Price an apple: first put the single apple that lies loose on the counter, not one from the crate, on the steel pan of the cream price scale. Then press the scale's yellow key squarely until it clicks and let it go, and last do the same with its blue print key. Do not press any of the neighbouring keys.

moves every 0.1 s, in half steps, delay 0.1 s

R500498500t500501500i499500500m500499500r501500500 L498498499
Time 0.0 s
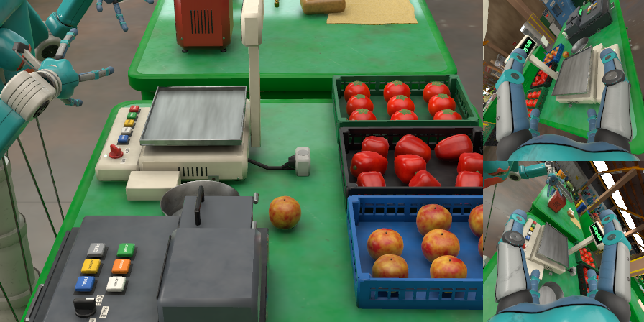C529 R410654632523516596597501477126t500427623i572500623m500572623r428500623e346695578 L417672782544522413411496454126t500573623i573500623m500427623r427500623e345713830

R511498499501504503500t500509500i491500500m500491500r509500500
R532500498502512507500t500512500i488500500m500488500r512500500
R551504498505520510500t500511500i489500500m500489500r511500500
R563506496506528515500t500505500i500500499m500500499r500500499
R566506497507532517500t500507502i486500502m500486502r514500502
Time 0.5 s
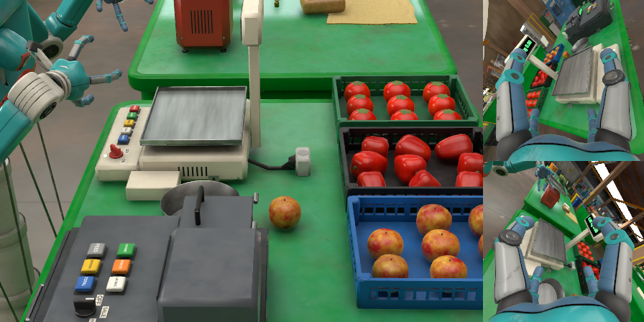C529 R419655632532515593594507467107t500440623i560500624m500560624r440500624e348695578 L417672782544522413411496454126t500573623i573500623m500427623r427500623e345713830

R565504497507532517500t500497500i497500500m500497500r503500500
R562506498507532517500t500499499
R560506497507534517500t500500498
R558506499509534518500t500511501i485500500m500485500r515500500
R556504498507534517500t500524500i465500496m500465496r535500496
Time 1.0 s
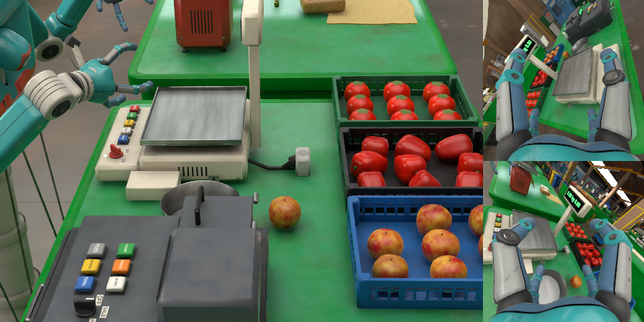C529 R438658630556518581577525441102t500441623i557500624m500557624r443500624e350692577 L417672782544522413411496454126t500573623i573500623m500427623r427500623e345713830

R553504499507534517500t500499500i503500499m500503499r497500499
R551506498507532517500t500492499
R551506498507532517500
R554506497507534517500
R553506499509534518500e535488510
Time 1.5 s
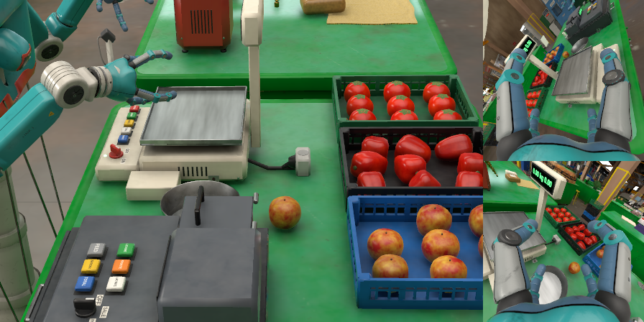C529 R453660630575524562550540423099t500443624i555500623m500555623r445500623e355686575 L417672782544522413411496454126t500573623i573500623m500427623r427500623e345713830

R551506498509534518500e541494516
R551506498509534518500
R553506499507534517500
R553508499507532517500
R554508497509532518500
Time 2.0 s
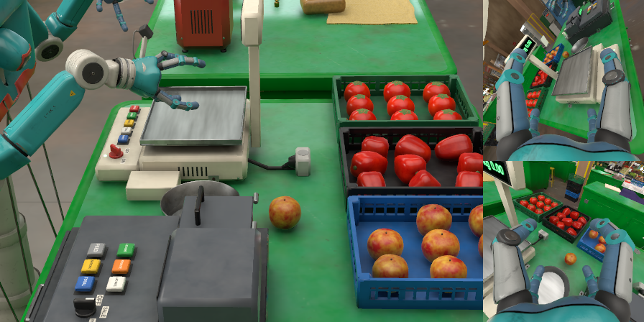C529 R468663629586534538517552416102t500442623i557500623m500557623r443500623e366683580 L417672782544522413411496454126t500573623i573500623m500427623r427500623e345713830

R556510498509534518500
R558512499506534519500
R559512499506532519500
R561514500507532517500
R561518500507532517500
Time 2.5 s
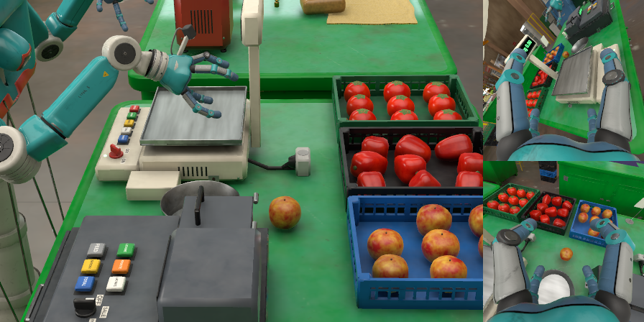C529 R483667628587547517485557419102t500442623i557500623m500557623r443500623e382680591 L417672782544522413411496454126t500573623i573500623m500427623r427500623e345713830

R562520498507532517500
R558520497506528515500e546486562
R549522498504522512500e539490560
R539522498504516508500e528490543
R528518497501508503500
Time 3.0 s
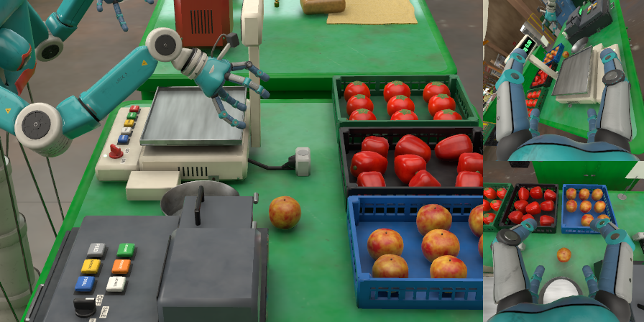C529 R500674627580560496454557431102t500442623i557500623m500557623r443500623e396676607 L417672782544522413411496454126t500573623i573500623m500427623r427500623e345713830

R518512498
R506504500500500500500
hold
hold
hold
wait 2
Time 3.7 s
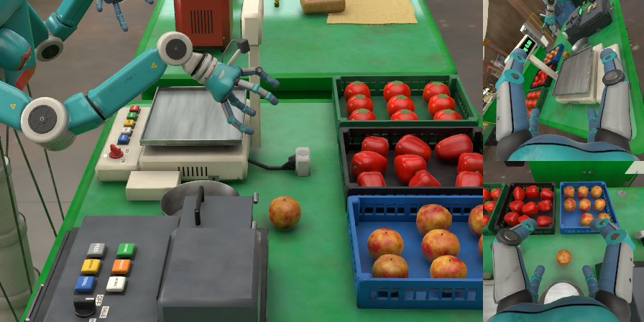C529 R504677627580560494453556432102t500442623i557500623m500557623r443500623e398675611 L417672782544522413411496454126t500573623i573500623m500427623r427500623e345713830

R496494499
hold
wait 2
R497500501 L499500502
R497508501e501524515 L499510502e496508505
R498520499e504544525 L498522499e495520509
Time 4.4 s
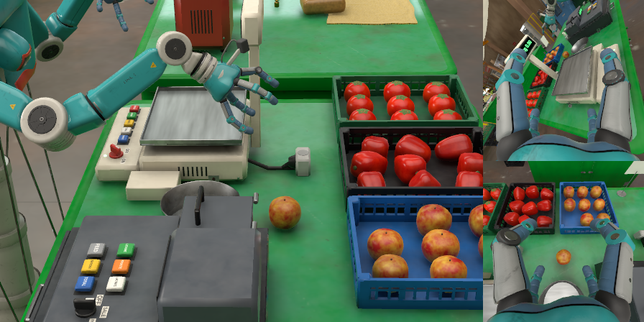C529 R503677627580560494453556432102t500442623i557500623m500557623r443500623e398675611 L417672782544522413411496454126t500573623i573500623m500427623r427500623e345713830

R498534499e504554525 L498532499e495532509
R500542500e502558524 L498540499e494538504
R498550499e500564525 L498550499e489542501
R498548499e499560521 L497550501e489542501
R498540499e501552515 L497542501e495540502
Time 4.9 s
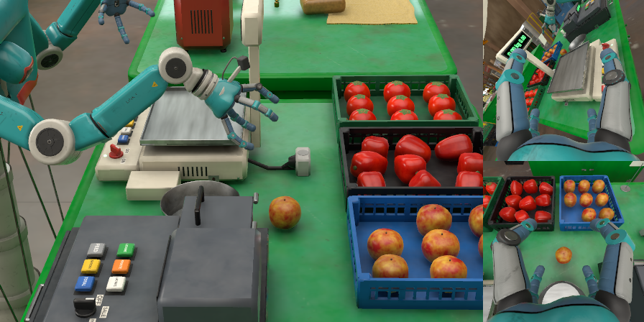C529 R504686627580560495453556432102t500442623i557500623m500557623r443500623e399689617 L417681782544522413411496454126t500573623i573500623m500427623r427500623e343722831

R498538499e502548513 L500538500e499538504
R498538499e502548513 L500538500e499538504
R499536502e502546513 L498536499e499538504
R497536501e502546513 L497536501e499538502
R497534501e502546513 L497536501e499538502
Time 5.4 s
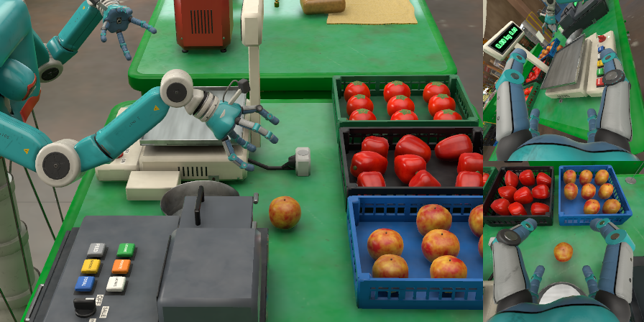C529 R504699627580560495453556432102t500442623i557500623m500557623r443500623e399703621 L417694782544522413411496454126t500573623i573500623m500427623r427500623e342733832

R498536499e502546511 L498536499e499538504
R500540500e502548513 L498540499e497540503
R500540500e503548516 L498540499e497540501
R498538499e503546516 L498538499e499540502
R498536499e503546516 L498536499e499538502
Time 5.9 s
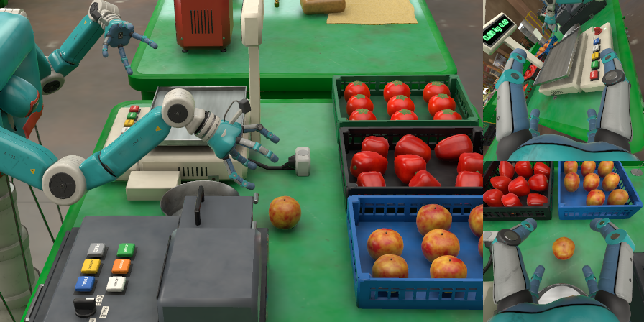C529 R504711627580560495453556432102t500442623i557500623m500557623r443500623e400716625 L417705782544522413411496454126t500573623i573500623m500427623r427500623e342743833

R498536499e503546516 L498536499e499538504
R497532501e504544518 L497534501e501538504
R497526501e507542522 L497528501e504536508
R498516499e507530522 L498518499e506526508
Re504514518
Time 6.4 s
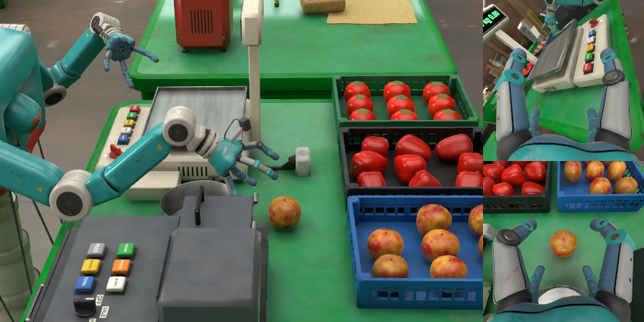C529 R503720627580560495453557432102t500442623i557500623m500557623r443500623e401728630 L417715782544522413411496454126t500573623i573500623m500427623r427500623e342754834

hold
hold
hold
hold
R510516501t500501500i499500500m500499500r501500500
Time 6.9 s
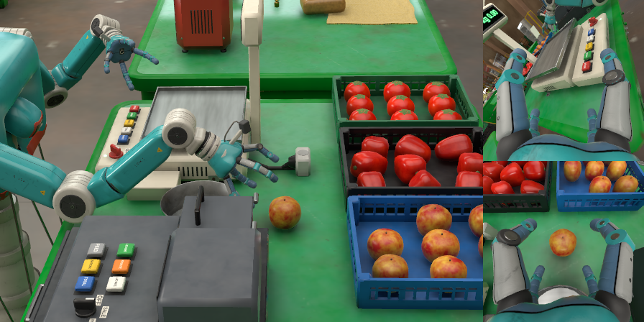C529 R503721627580560495453556432102t500442623i557500623m500557623r443500623e401730632 L417716782544522413411496454126t500573623i573500623m500427623r427500623e342755834

R523534500t500505500i493500501m500493501r507500501
R537548498t500501500i499500500m500499500r501500500
R544552496t500505500i492500501m500492501r508500501
R541548497t500499500i502500500m500501500r498500500
R535538497t500501500i499500500m500499500r501500500
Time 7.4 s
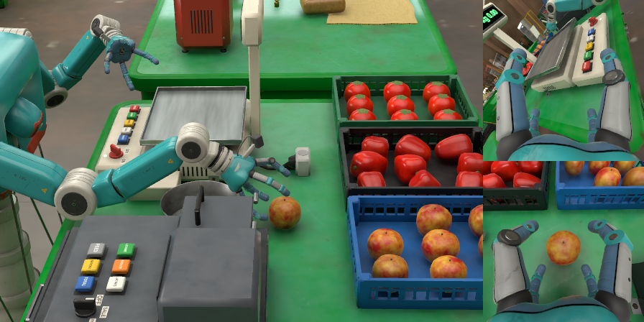C529 R511731627580560495453556432095t500445623i554500623m500554623r446500623e403728633 L417716782544522413411496454126t500573623i573500623m500427623r427500623e342755834

R524524498t500502500i495500500m500495500r505500500
R515514499t500500499i501500500m500501500r499500500
R506506500t500500499i501500500r499500500
R500500500t500499500
hold
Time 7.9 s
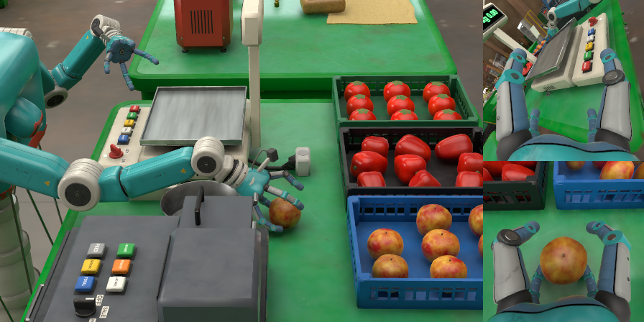C529 R517738626580560495453556432092t500446623i552500624m500552624r448500624e405723633 L417716782544522413411496454126t500573623i573500623m500427623r427500623e342755834

Rt500505500i497500499m500497499r503500499
Rt500513500i489500499m500490499r511500499
Rt500513500m500489500
Ri488500500m500488500r512500500
Rt500504500i488500500m500501500r499500500
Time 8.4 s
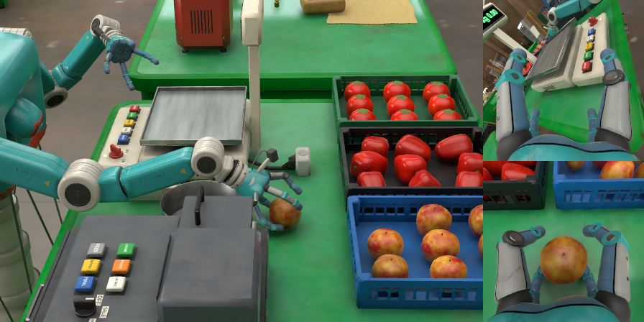C529 R517738626580560495453556432076t500458623i544500623m500547623r454500623e405723633 L417716782544522413411496454126t500573623i573500623m500427623r427500623e342755834

Rt500509500i488500500m500501500r499500500
Rt500502500i498500500m500496500r505500500
Rt500505499i495500499m500487499r513500499
Rt500507498i490500497m500479497r521500497
Rt500511496i485500495m500477495r523500495
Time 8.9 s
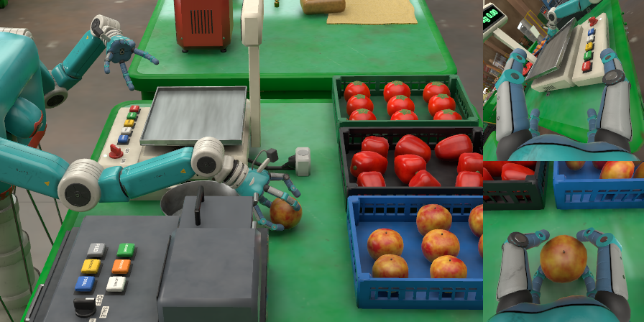C529 R517738626580560495453556432068t500464623i534500623m500545623r455500623e405723633 L417716782544522413411496454126t500573623i573500623m500427623r427500623e342755834

Rt500508498
L497498501
Rt500502500i489500497m500479496
hold
Rt500502499
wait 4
R500494500
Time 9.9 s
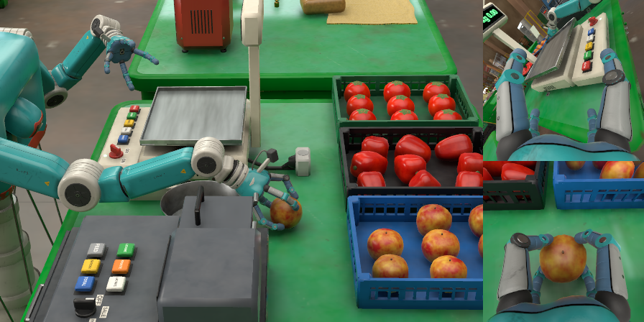C529 R517739626580560495453556432059t500471621i531500621m500544623r456500623e405723633 L417717782544522413411496454126t500573623i573500623m500427623r427500623e342755834

hold
hold
hold
R497492501 L498494499
R497484501e500490506 L498486499e499488502
R497472501e499476510 L497474501e497476501
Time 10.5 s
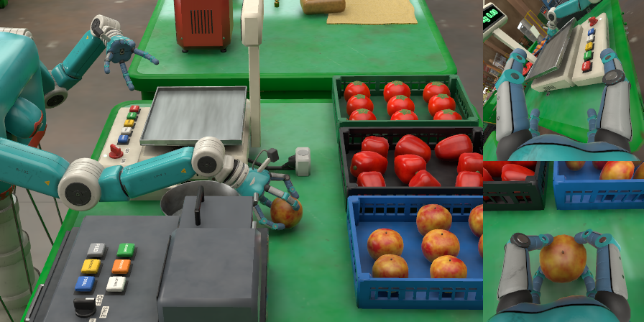C529 R518738626580560495453556432059t500471621i531500621m500544623r456500623e405723633 L417716782544522413411496454126t500573623i573500623m500427623r427500623e342755834

R497460501r522501496e499462510 L497464501e496464501
R496450499500502500500i489501497r522501496e499454508 L497454501e499458502
R498442499i489501497r522501496e500450506 L498446499e504452506
R497450501i489501497r522501496e500454506 L498450499e503456503
R498454499i489501497r522501496e500456506 L498454499e499458502
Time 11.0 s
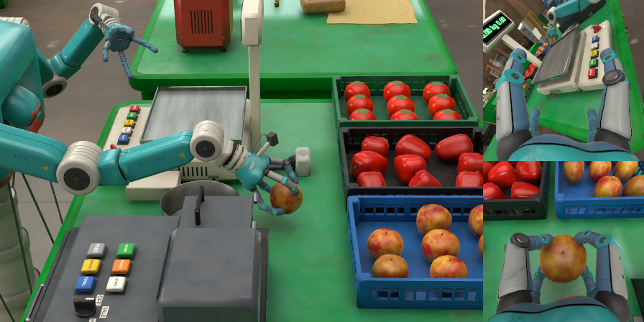C529 R518727626580560494452557433059t500471621i531500621m500544623r456500623e405712636 L417706782544522413411496454126t500573623i573500623m500427623r427500623e343745836

R498458499i490501497r522501496e499458504 L498458499e498460499
R498456499i490501497r522501496e499458504 L497458501e498460499
R498458499i490501497r522501496e499458504 L497458501e498460499
R497458501i489501497r522501496e499458504 L498460499e496460499
R497456501i489501497m499479496r522501496e499458504 L498460499e496460499
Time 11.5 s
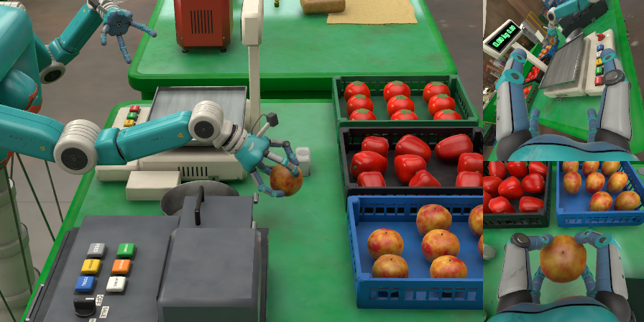C529 R518716626580560494452556433059t500471621i531500621m500544623r456500623e405700637 L417695782544522413411496454126t500573623i573500623m500427623r427500623e343733836

R498456499i490501497m499479496r522501496e499458502 L497458501e498460499
R498456499i490501497r522501495e499458502 L497456501e500460500
R498456499i490501497r522501495e499458504 L498458499e498460499
R497456501i490501497r522501495e499458504 L498458499e498460499
R497454501i490501497m499479496r522501496e499458504 L497456501e497458501
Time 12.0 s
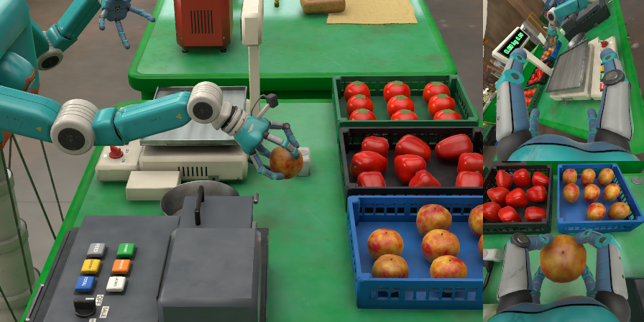C529 R518705626580560494452556433059t500471621i531500621m500544623r456500623e405688638 L417684782544522413411496454126t500573623i573500623m500427623r427500623e342722836

R497456501i490501497m499479496r522501496e501458504 L497458501e497458501
R497458501i490501498m499479496r522501496e501458504 L498460499e498460499
R498464499i490501497r522501495e499462504 L498464499e495462496
R498472499i489501497m499479496r522501496e499468504 L497474501e491470495
Ri489501497m499479496r522501496e499482504 L497486501e492484497
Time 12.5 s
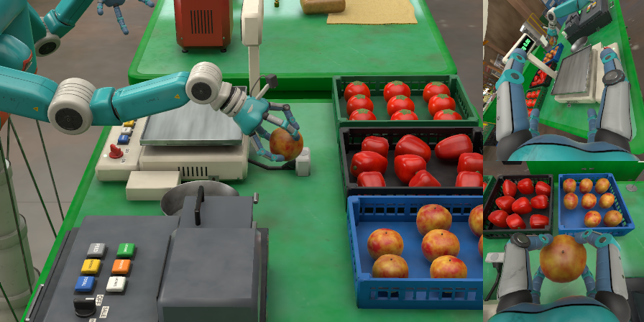C529 R518695626580560494452556433059t500471621i531500622m500544623r456500623e405677639 L417673782544522413411496454126t500573623i573500623m500427623r427500623e342711836

Ri489501497m499479496r522501496
Ri489501497m499479496r522502496
Ri489502497m499479496r522502496
Ri489502497m499479496r522502496
Ri489502497m499479496r522502496
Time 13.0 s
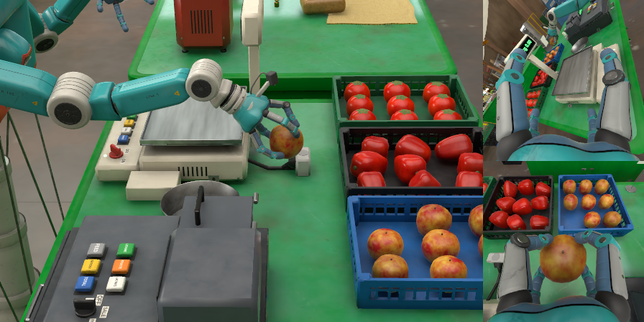C529 R518694626580560494452556433059t500471621i531500622m500544623r456500623e405675639 L417672782544522413411496454126t500573623i573500623m500427623r427500623e341709836

R493496508i489502497m499479496r522502496
R485504520i489502497m499479496r522502496
R473512537i489502497m499479496r522502496
R464516551i489502497m499479496r522502496
R453518564500498500500i490502497m499479496r522502496
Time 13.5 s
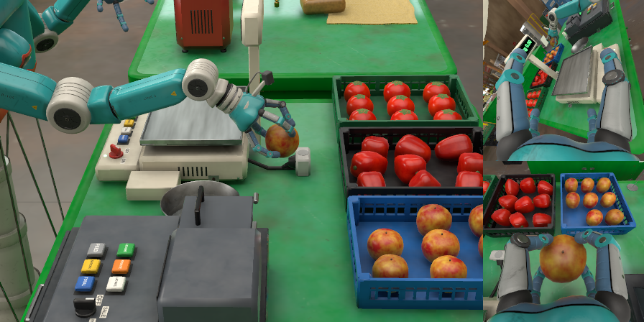C529 R516695629580560494452556433059t500471621i531500622m500544623r456500623e402680643 L417672782544522413411496454126t500573623i573500623m500427623r427500623e341709836

R443518574500494500500i490502497m499479496r522502496
R437512578500490500500i489502497m499479496r522502496
R436508577500488500500i489502497m499479496r522502496
R436504575500488500500i489502497m499479496r522502496e454550531
R434500575500486500500i490502497m499479496r522502496e457550502
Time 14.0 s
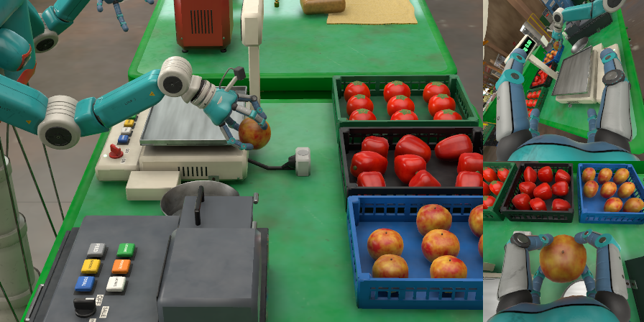C529 R501700648580560499456557430059t500471621i531500622m500544623r456500623e391697657 L417672782544522413411496454126t500573623i573500623m500427623r427500623e341709836

R436498575500486500500i490502497m499479496r522502496e462546487
R437498578500484500500i490502497m499479496r522502496e466538488
R441498581500484500500i489502497m499479496r522502496e471530492
R444496584500484500500i489502497m499479496r522502496e479522488
R449498588499484502500i490502497m499479496r522502496e482516496
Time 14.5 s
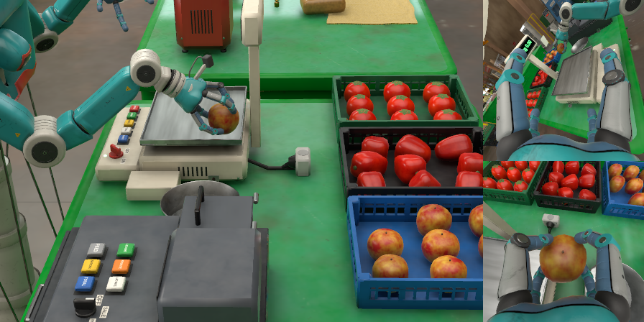C529 R482700672580560510467557425059t500471621i531500622m500544623r456500623e381708656 L417672782544522413411496454126t500573623i573500623m500427623r427500623e341709836

R455498588499484502500i490502497m499479496r522502496e489508501
R460498592500486500500i490502497m499479496r522502495e496504501
R466498594500486500500i489502497m499479496r522502495e501498503
R470506593500486500500i489502497m499479496r522502496e504496506
R472514590502488501500i489502497m499479496r522502496e502496505
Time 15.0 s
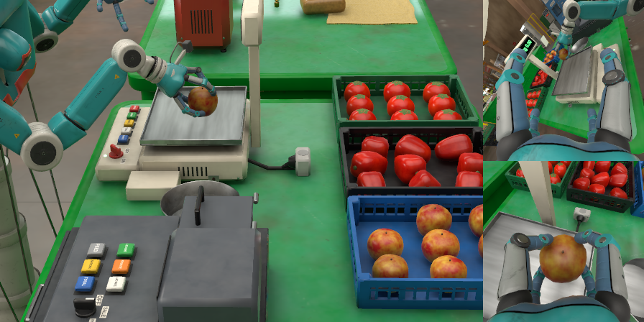C529 R471701697577560521478556420059t500471621i531500622m500544623r456500623e378710656 L417672782544522413411496454126t500573623i573500623m500427623r427500623e341709836

R472524575502490501500i490502497m498479496r522502496e499500504
R476530559500492500500i490502497m498479496r522503496e495504502
R479532542i490503497m498479496r522503495e497504497
R485528526i489503497m498479496r522503495e496504494
R491524514t500501500i489503497m498479496r522503496
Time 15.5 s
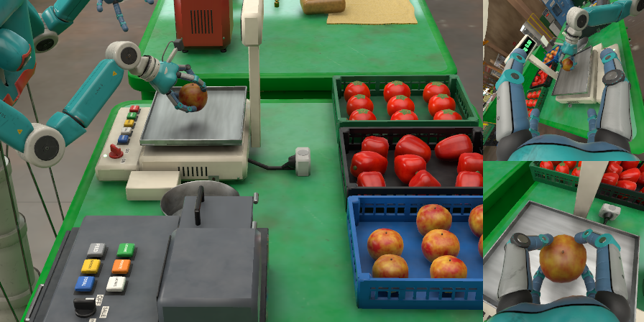C529 R464707715575560527484556419059t500471621i531500622m500544623r456500623e378710657 L417672782544522413411496454126t500573623i573500623m500427623r427500623e341709836

R496522505i489503497m498479496r522503496
R497512501i490503497m498479496r522503496
R498504499t500502500i490503497m498479496r522503496
Ri489503497m498479496r522503496
Ri489503497m498479496r522503496
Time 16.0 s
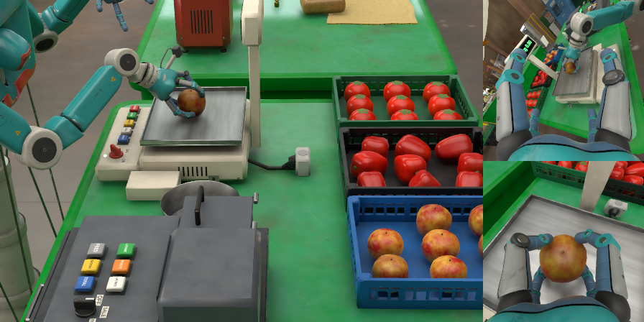C529 R463713718576560527484557419060t500471621i531500622m500544623r456500623e376712657 L417672782544522413411496454126t500573623i573500623m500427623r427500623e341709836

R500498500500500500500i489503497m498479496r522503495
Rt500502499i489503497m498479496r522503495
R500498500i489503497m498479496r522503495
Ri489503497m498479496r522503495
Ri489503497m498479496r522503496
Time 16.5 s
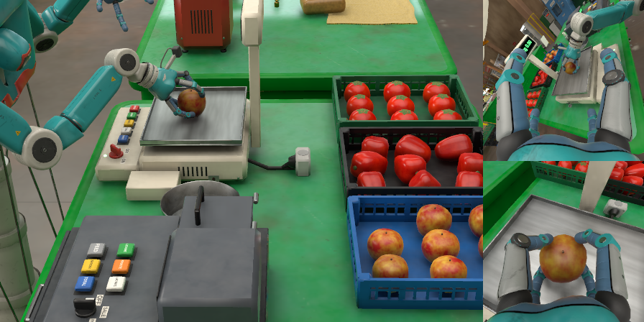C529 R463712718576559527484557419060t500471621i531500622m500544623r456500623e376712657 L417672782544522413411496454126t500573623i573500623m500427623r427500623e341709836

Ri489503497m498479496r522503496
Ri489503497m498479496r522503496
Ri489503497m498479496r522503496
Ri489503497m498479496r522503495
Rt500501500i493502498m499487498r514502498
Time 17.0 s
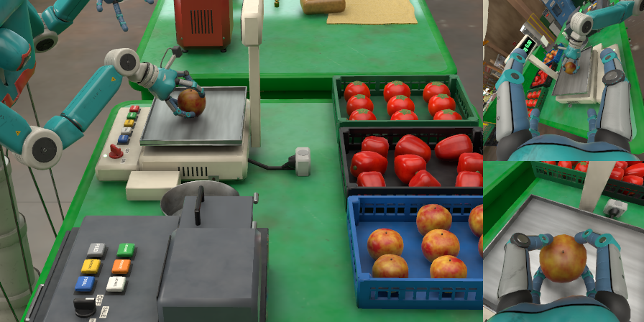C529 R463712718576560527484557419060t500471621i531500622m500544623r456500623e376712657 L417672782544522413411496454126t500573623i573500623m500427623r427500623e341709836

Rt500501500i499500500m500498500r502500500
Rt500499500i501500500m500501500r499500500
Rt500497500i503500500m500502500r498500500
Rt500496500i504500500m500503500r497500500
Rt500490501i509500501m500506500r494500500
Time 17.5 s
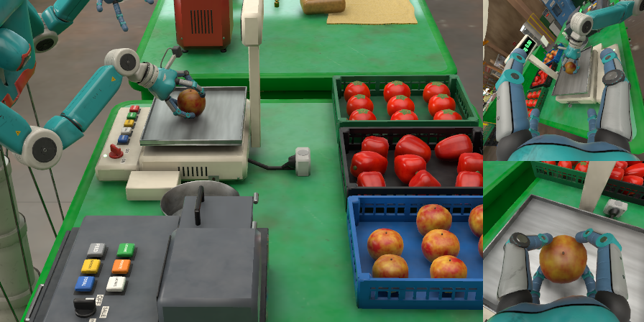C529 R463712718576560527484557419064t500469621i533500622m500546623r453500623e376712657 L417672782544522413411496454126t500573623i573500623m500427623r427500623e341709836

Rt500486501i513500501m500509500r491500500
Rt500487502m500505500r495500500
Ri508500500m500501500r499500500
Rt500496501i504500500m500496500r505500500
R494492498t500492500i509500500m500502500r499500500
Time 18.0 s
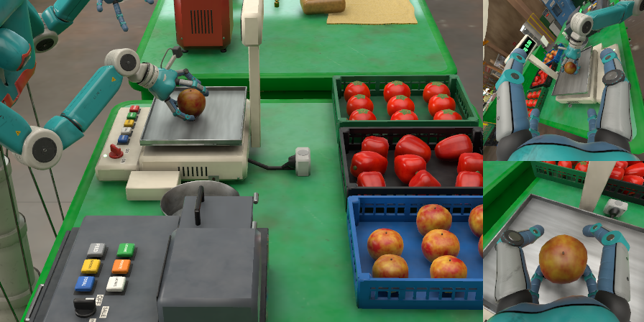C529 R463713718576560527484557419086t500454623i546500623m500553623r447500623e376712657 L417672782544522413411496454126t500573623i573500623m500427623r427500623e341709836

R483486494t500492500
R468476489497498501500r496500500
R454464486492490504500
R445456488487484506500i502500500
R440460496482478509500e513492487
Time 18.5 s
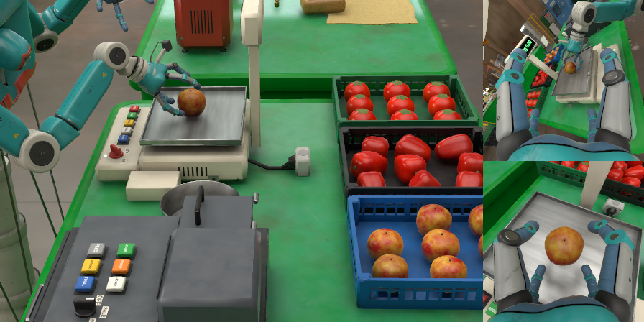C529 R455707715573562528487553416096t500446623i554500623m500555623r445500623e375713655 L417672782544522413411496454126t500573623i573500623m500427623r427500623e341709836

R438468508480474508500e518488491
R439478517480474508500
R441486524480474510500
R444492529480474510500
R447498533480474510500
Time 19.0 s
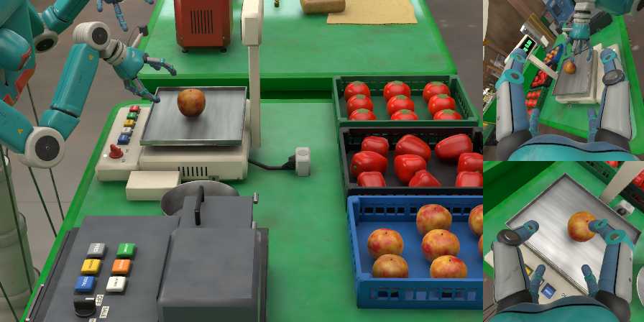C529 R438701719561573532505537407096t500446623i555500623m500555623r445500623e378710655 L417672782544522413411496454126t500573623i573500623m500427623r427500623e341709836

R447502533480474508500
R447510533480474508500e510488514
R449518531480474508500e516484503
R455528527482476509500e518484496
R463536521485480507500e508494496
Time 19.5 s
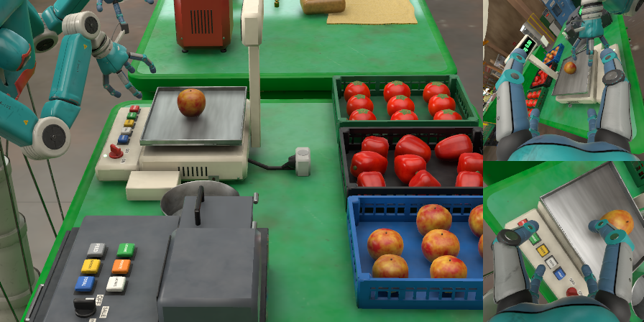C529 R425704727548582531524521405096t500446623i555500623m500555623r445500623e381707658 L417672782544522413411496454126t500573623i573500623m500427623r427500623e341709836

R471538516487484506500e497502501
R479534512492488506500
R487526508494492504500
hold
hold
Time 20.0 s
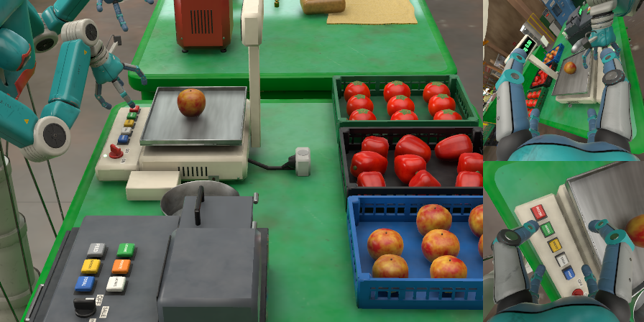C529 R418714731539588527537512408096t500446623i555500623m500555623r445500623e381707658 L417672782544522413411496454126t500573623i573500623m500427623r427500623e341709836

R500498500
hold
Rt500502501i499500501m500499501r501500500
Rt500518504i494500503m500494503r506500503
Rt500539505i479500507m500479507r521500507
Rt500556497i470500507m500468507r532500507
Rt500563482i470500505m500471505r529500505
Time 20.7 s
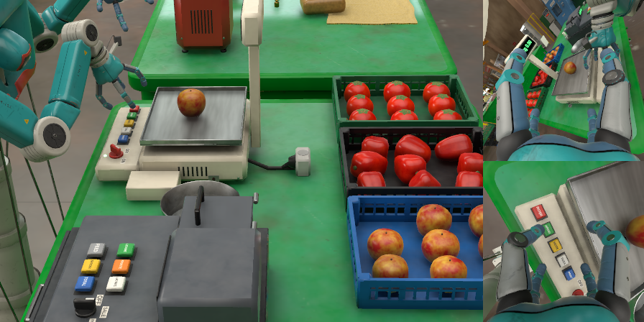C529 R418714731539588528537513408075t500461628i550500626m500550626r450500626e381707658 L417672782544522413411496454126t500573623i573500623m500427623r427500623e341709836

Ri475500500
Rt500523487i489500500m500490500r510500500
Rt500508494i495500499m500496499
Rt500501499i495500495m500492495r508500495
Rt500490506i494500483m500490482r507500483
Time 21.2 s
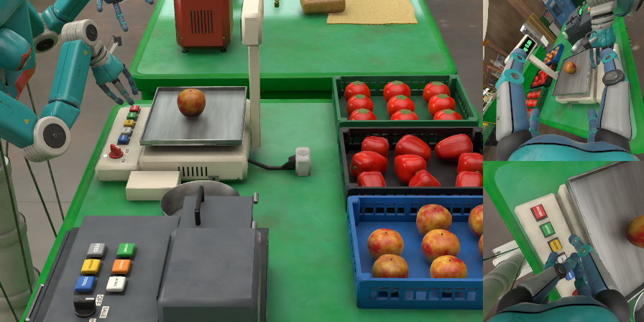C529 R418714731539588528537513408000t500519614i521500631m500526632r478500631e381707658 L417672782544522413411496454126t500573623i573500623m500427623r427500623e341709836

Rt500486508i498500468m500491468r504500468
Rt500484508i504500467m500498464r496500466
Rt500484507i507500479m500497473r493500478
Rt500490504m500500485
Ri504500498r496500498
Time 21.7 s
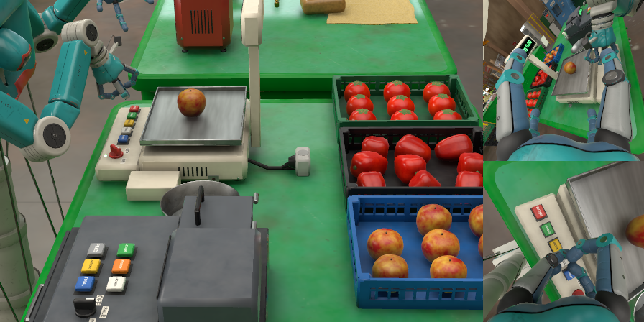C529 R418714731539588528537513408000t500505621i516500595m500518597r485500596e381707658 L417672782544522413411496454126t500573623i573500623m500427623r427500623e341709836

Ri502500497m500501497r498500497
R498504499m500500497
R499520497
R499536497
R497550497
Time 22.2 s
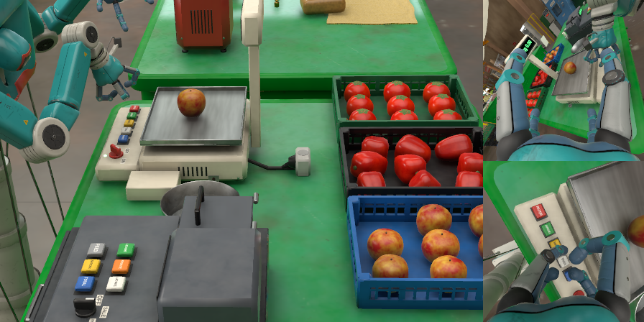C529 R418716731539588528537513408006t500500623i519500591m500519591r481500591e380708657 L417672783544522413411496454126t500573623i573500623m500427623r427500623e341709836

R497552497
R499544497e487514481
R498536499
R498530499
R500524500
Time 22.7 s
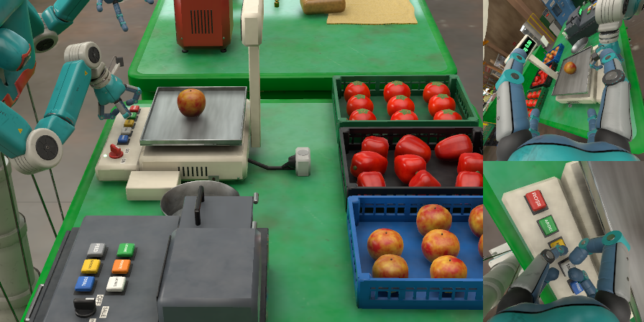C529 R418729730539588528537513408006t500500623i519500591m500519591r481500591e376713653 L417672782544522413411496454126t500573623i573500623m500427623r427500623e341709836

R500514500
R498498499
R499478497t500499501
R499460485
R495458452
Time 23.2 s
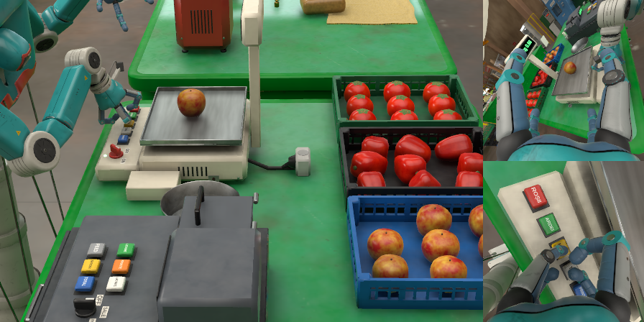C529 R418730730539588528537513408005t500500623i519500591m500519591r481500591e375713653 L417672782544522413411496454126t500573623i573500623m500427623r427500623e341709836

R493470422e500508439
R495488410e492512425
R496504420e483514431
R496514450
R498514476
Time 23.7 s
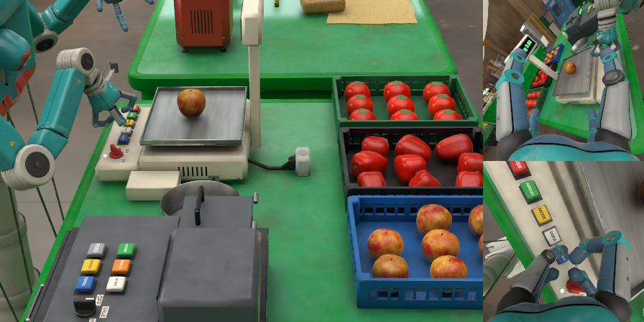C529 R417725711539588528537513408006t500500623i519500591m500519591r481500591e374715638 L417672782544522413411496454126t500573623i573500623m500427623r427500623e341709836

R499508491
hold
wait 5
R500498500
hold
hold
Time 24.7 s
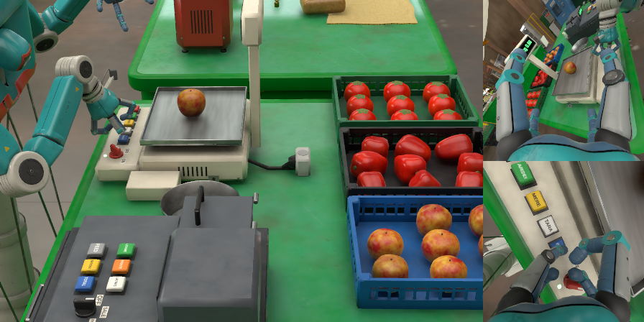C529 R417727708539588528537513408006t500500623i519500591m500519591r481500591e372717635 L417672782544522413411496454126t500573623i573500623m500427623r427500623e341709836

R498506499
R498516499
R498520499
R498520499
R500514500
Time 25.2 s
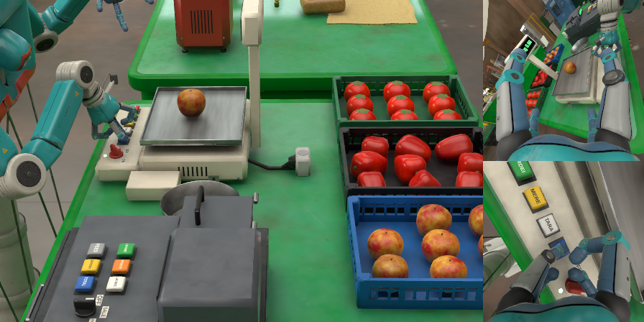C529 R417731708539588528537513408006t500500623i519500591m500519591r481500591e370717634 L417672782544522413411496454126t500573623i573500623m500427623r427500623e341709836

R500504500
R499484497
R501460498
R499438502
R497426501e536476519
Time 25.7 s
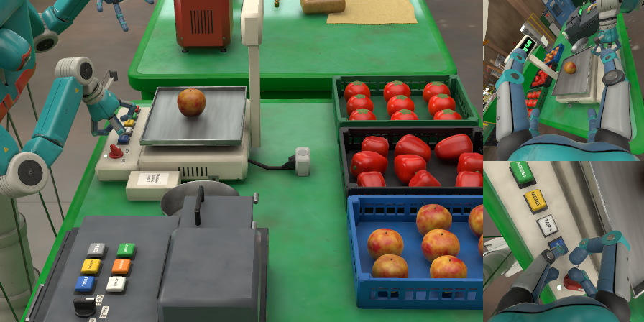C529 R417726708539588528537513408006t500500623i519500591m500519591r481500591e371717635 L417672782544522413411496454126t500573623i573500623m500427623r427500623e341709836

R497420501
R500418500
R500426500e542464519
R497438501e543460504
R498452499e540460495
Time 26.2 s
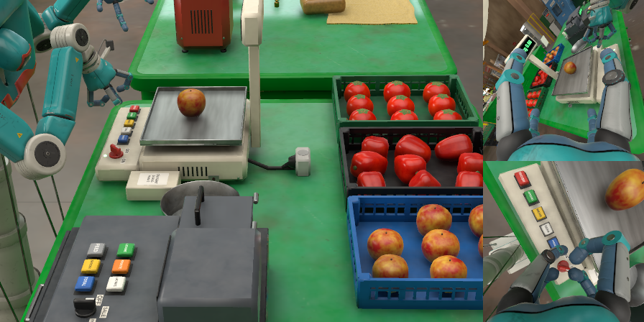C529 R417706708539588528537513408006t500500623i519500591m500519591r481500591e382709641 L417672783544522413411496454126t500573623i573500623m500427623r427500623e341709836

R500466500e535464489
R500480500e522478493
hold
hold
hold
Rt500496501i501500503m500501503r499500503
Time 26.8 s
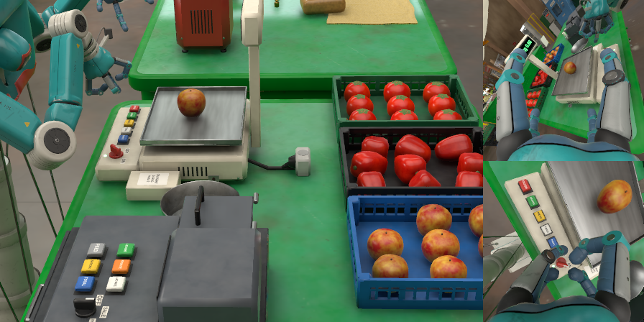C529 R417700708539588528537513408006t500500623i519500591m500519591r481500591e389702640 L417672782544522413411496454126t500573623i573500623m500427623r427500623e341709836

Rt500479507i508500518m500508518r492500518
Rt500458507i529500531m500529531r471500531
Rt500438500i543500529m500543529r457500529
Rt500451496i545500515m500546515r454500515
Rt500466492m500530503
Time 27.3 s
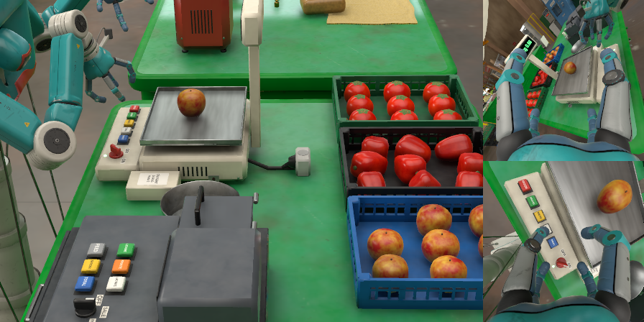C529 R417701708539588528537513408086t500451630i551500624m500550624r450500624e389702640 L417672782544522413411496454126t500573623i573500623m500427623r427500623e341709836

Ri515500498m500515498
Rt500493497
hold
hold
hold
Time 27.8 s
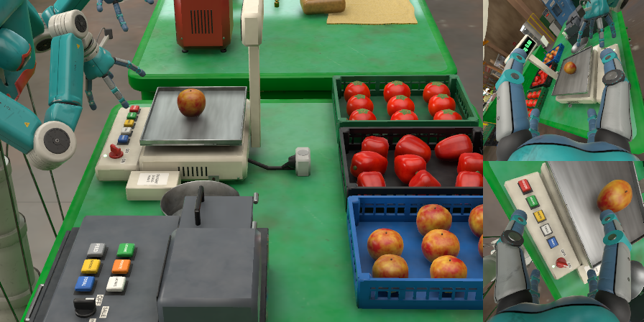C529 R417701708539588528537513408126t500427623i572500623m500572623r428500623e389702640 L417672782544522413411496454126t500573623i573500623m500427623r427500623e341709836

hold
hold
hold
hold
hold
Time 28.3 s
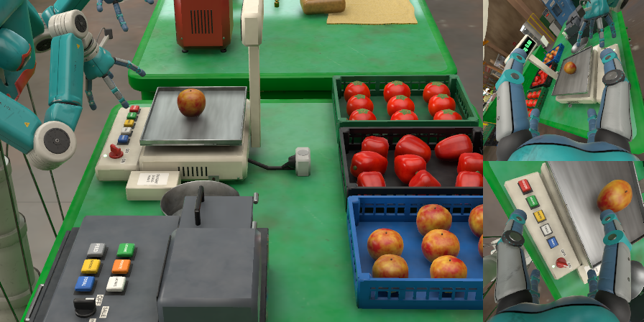C529 R417701708539588528537513408126t500427623i573500623m500573623r428500623e389702640 L417672782544522413411496454126t500573623i573500623m500427623r427500623e341709836

hold
hold
hold
hold
hold
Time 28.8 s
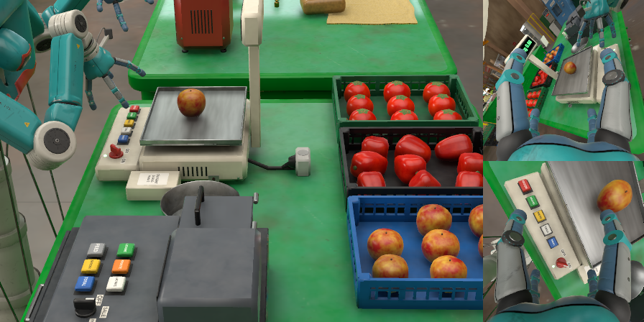C529 R417701708539588528537513408126t500427623i573500623m500573623r428500623e389702640 L417672782544522413411496454126t500573623i573500623m500427623r427500623e341709836

done
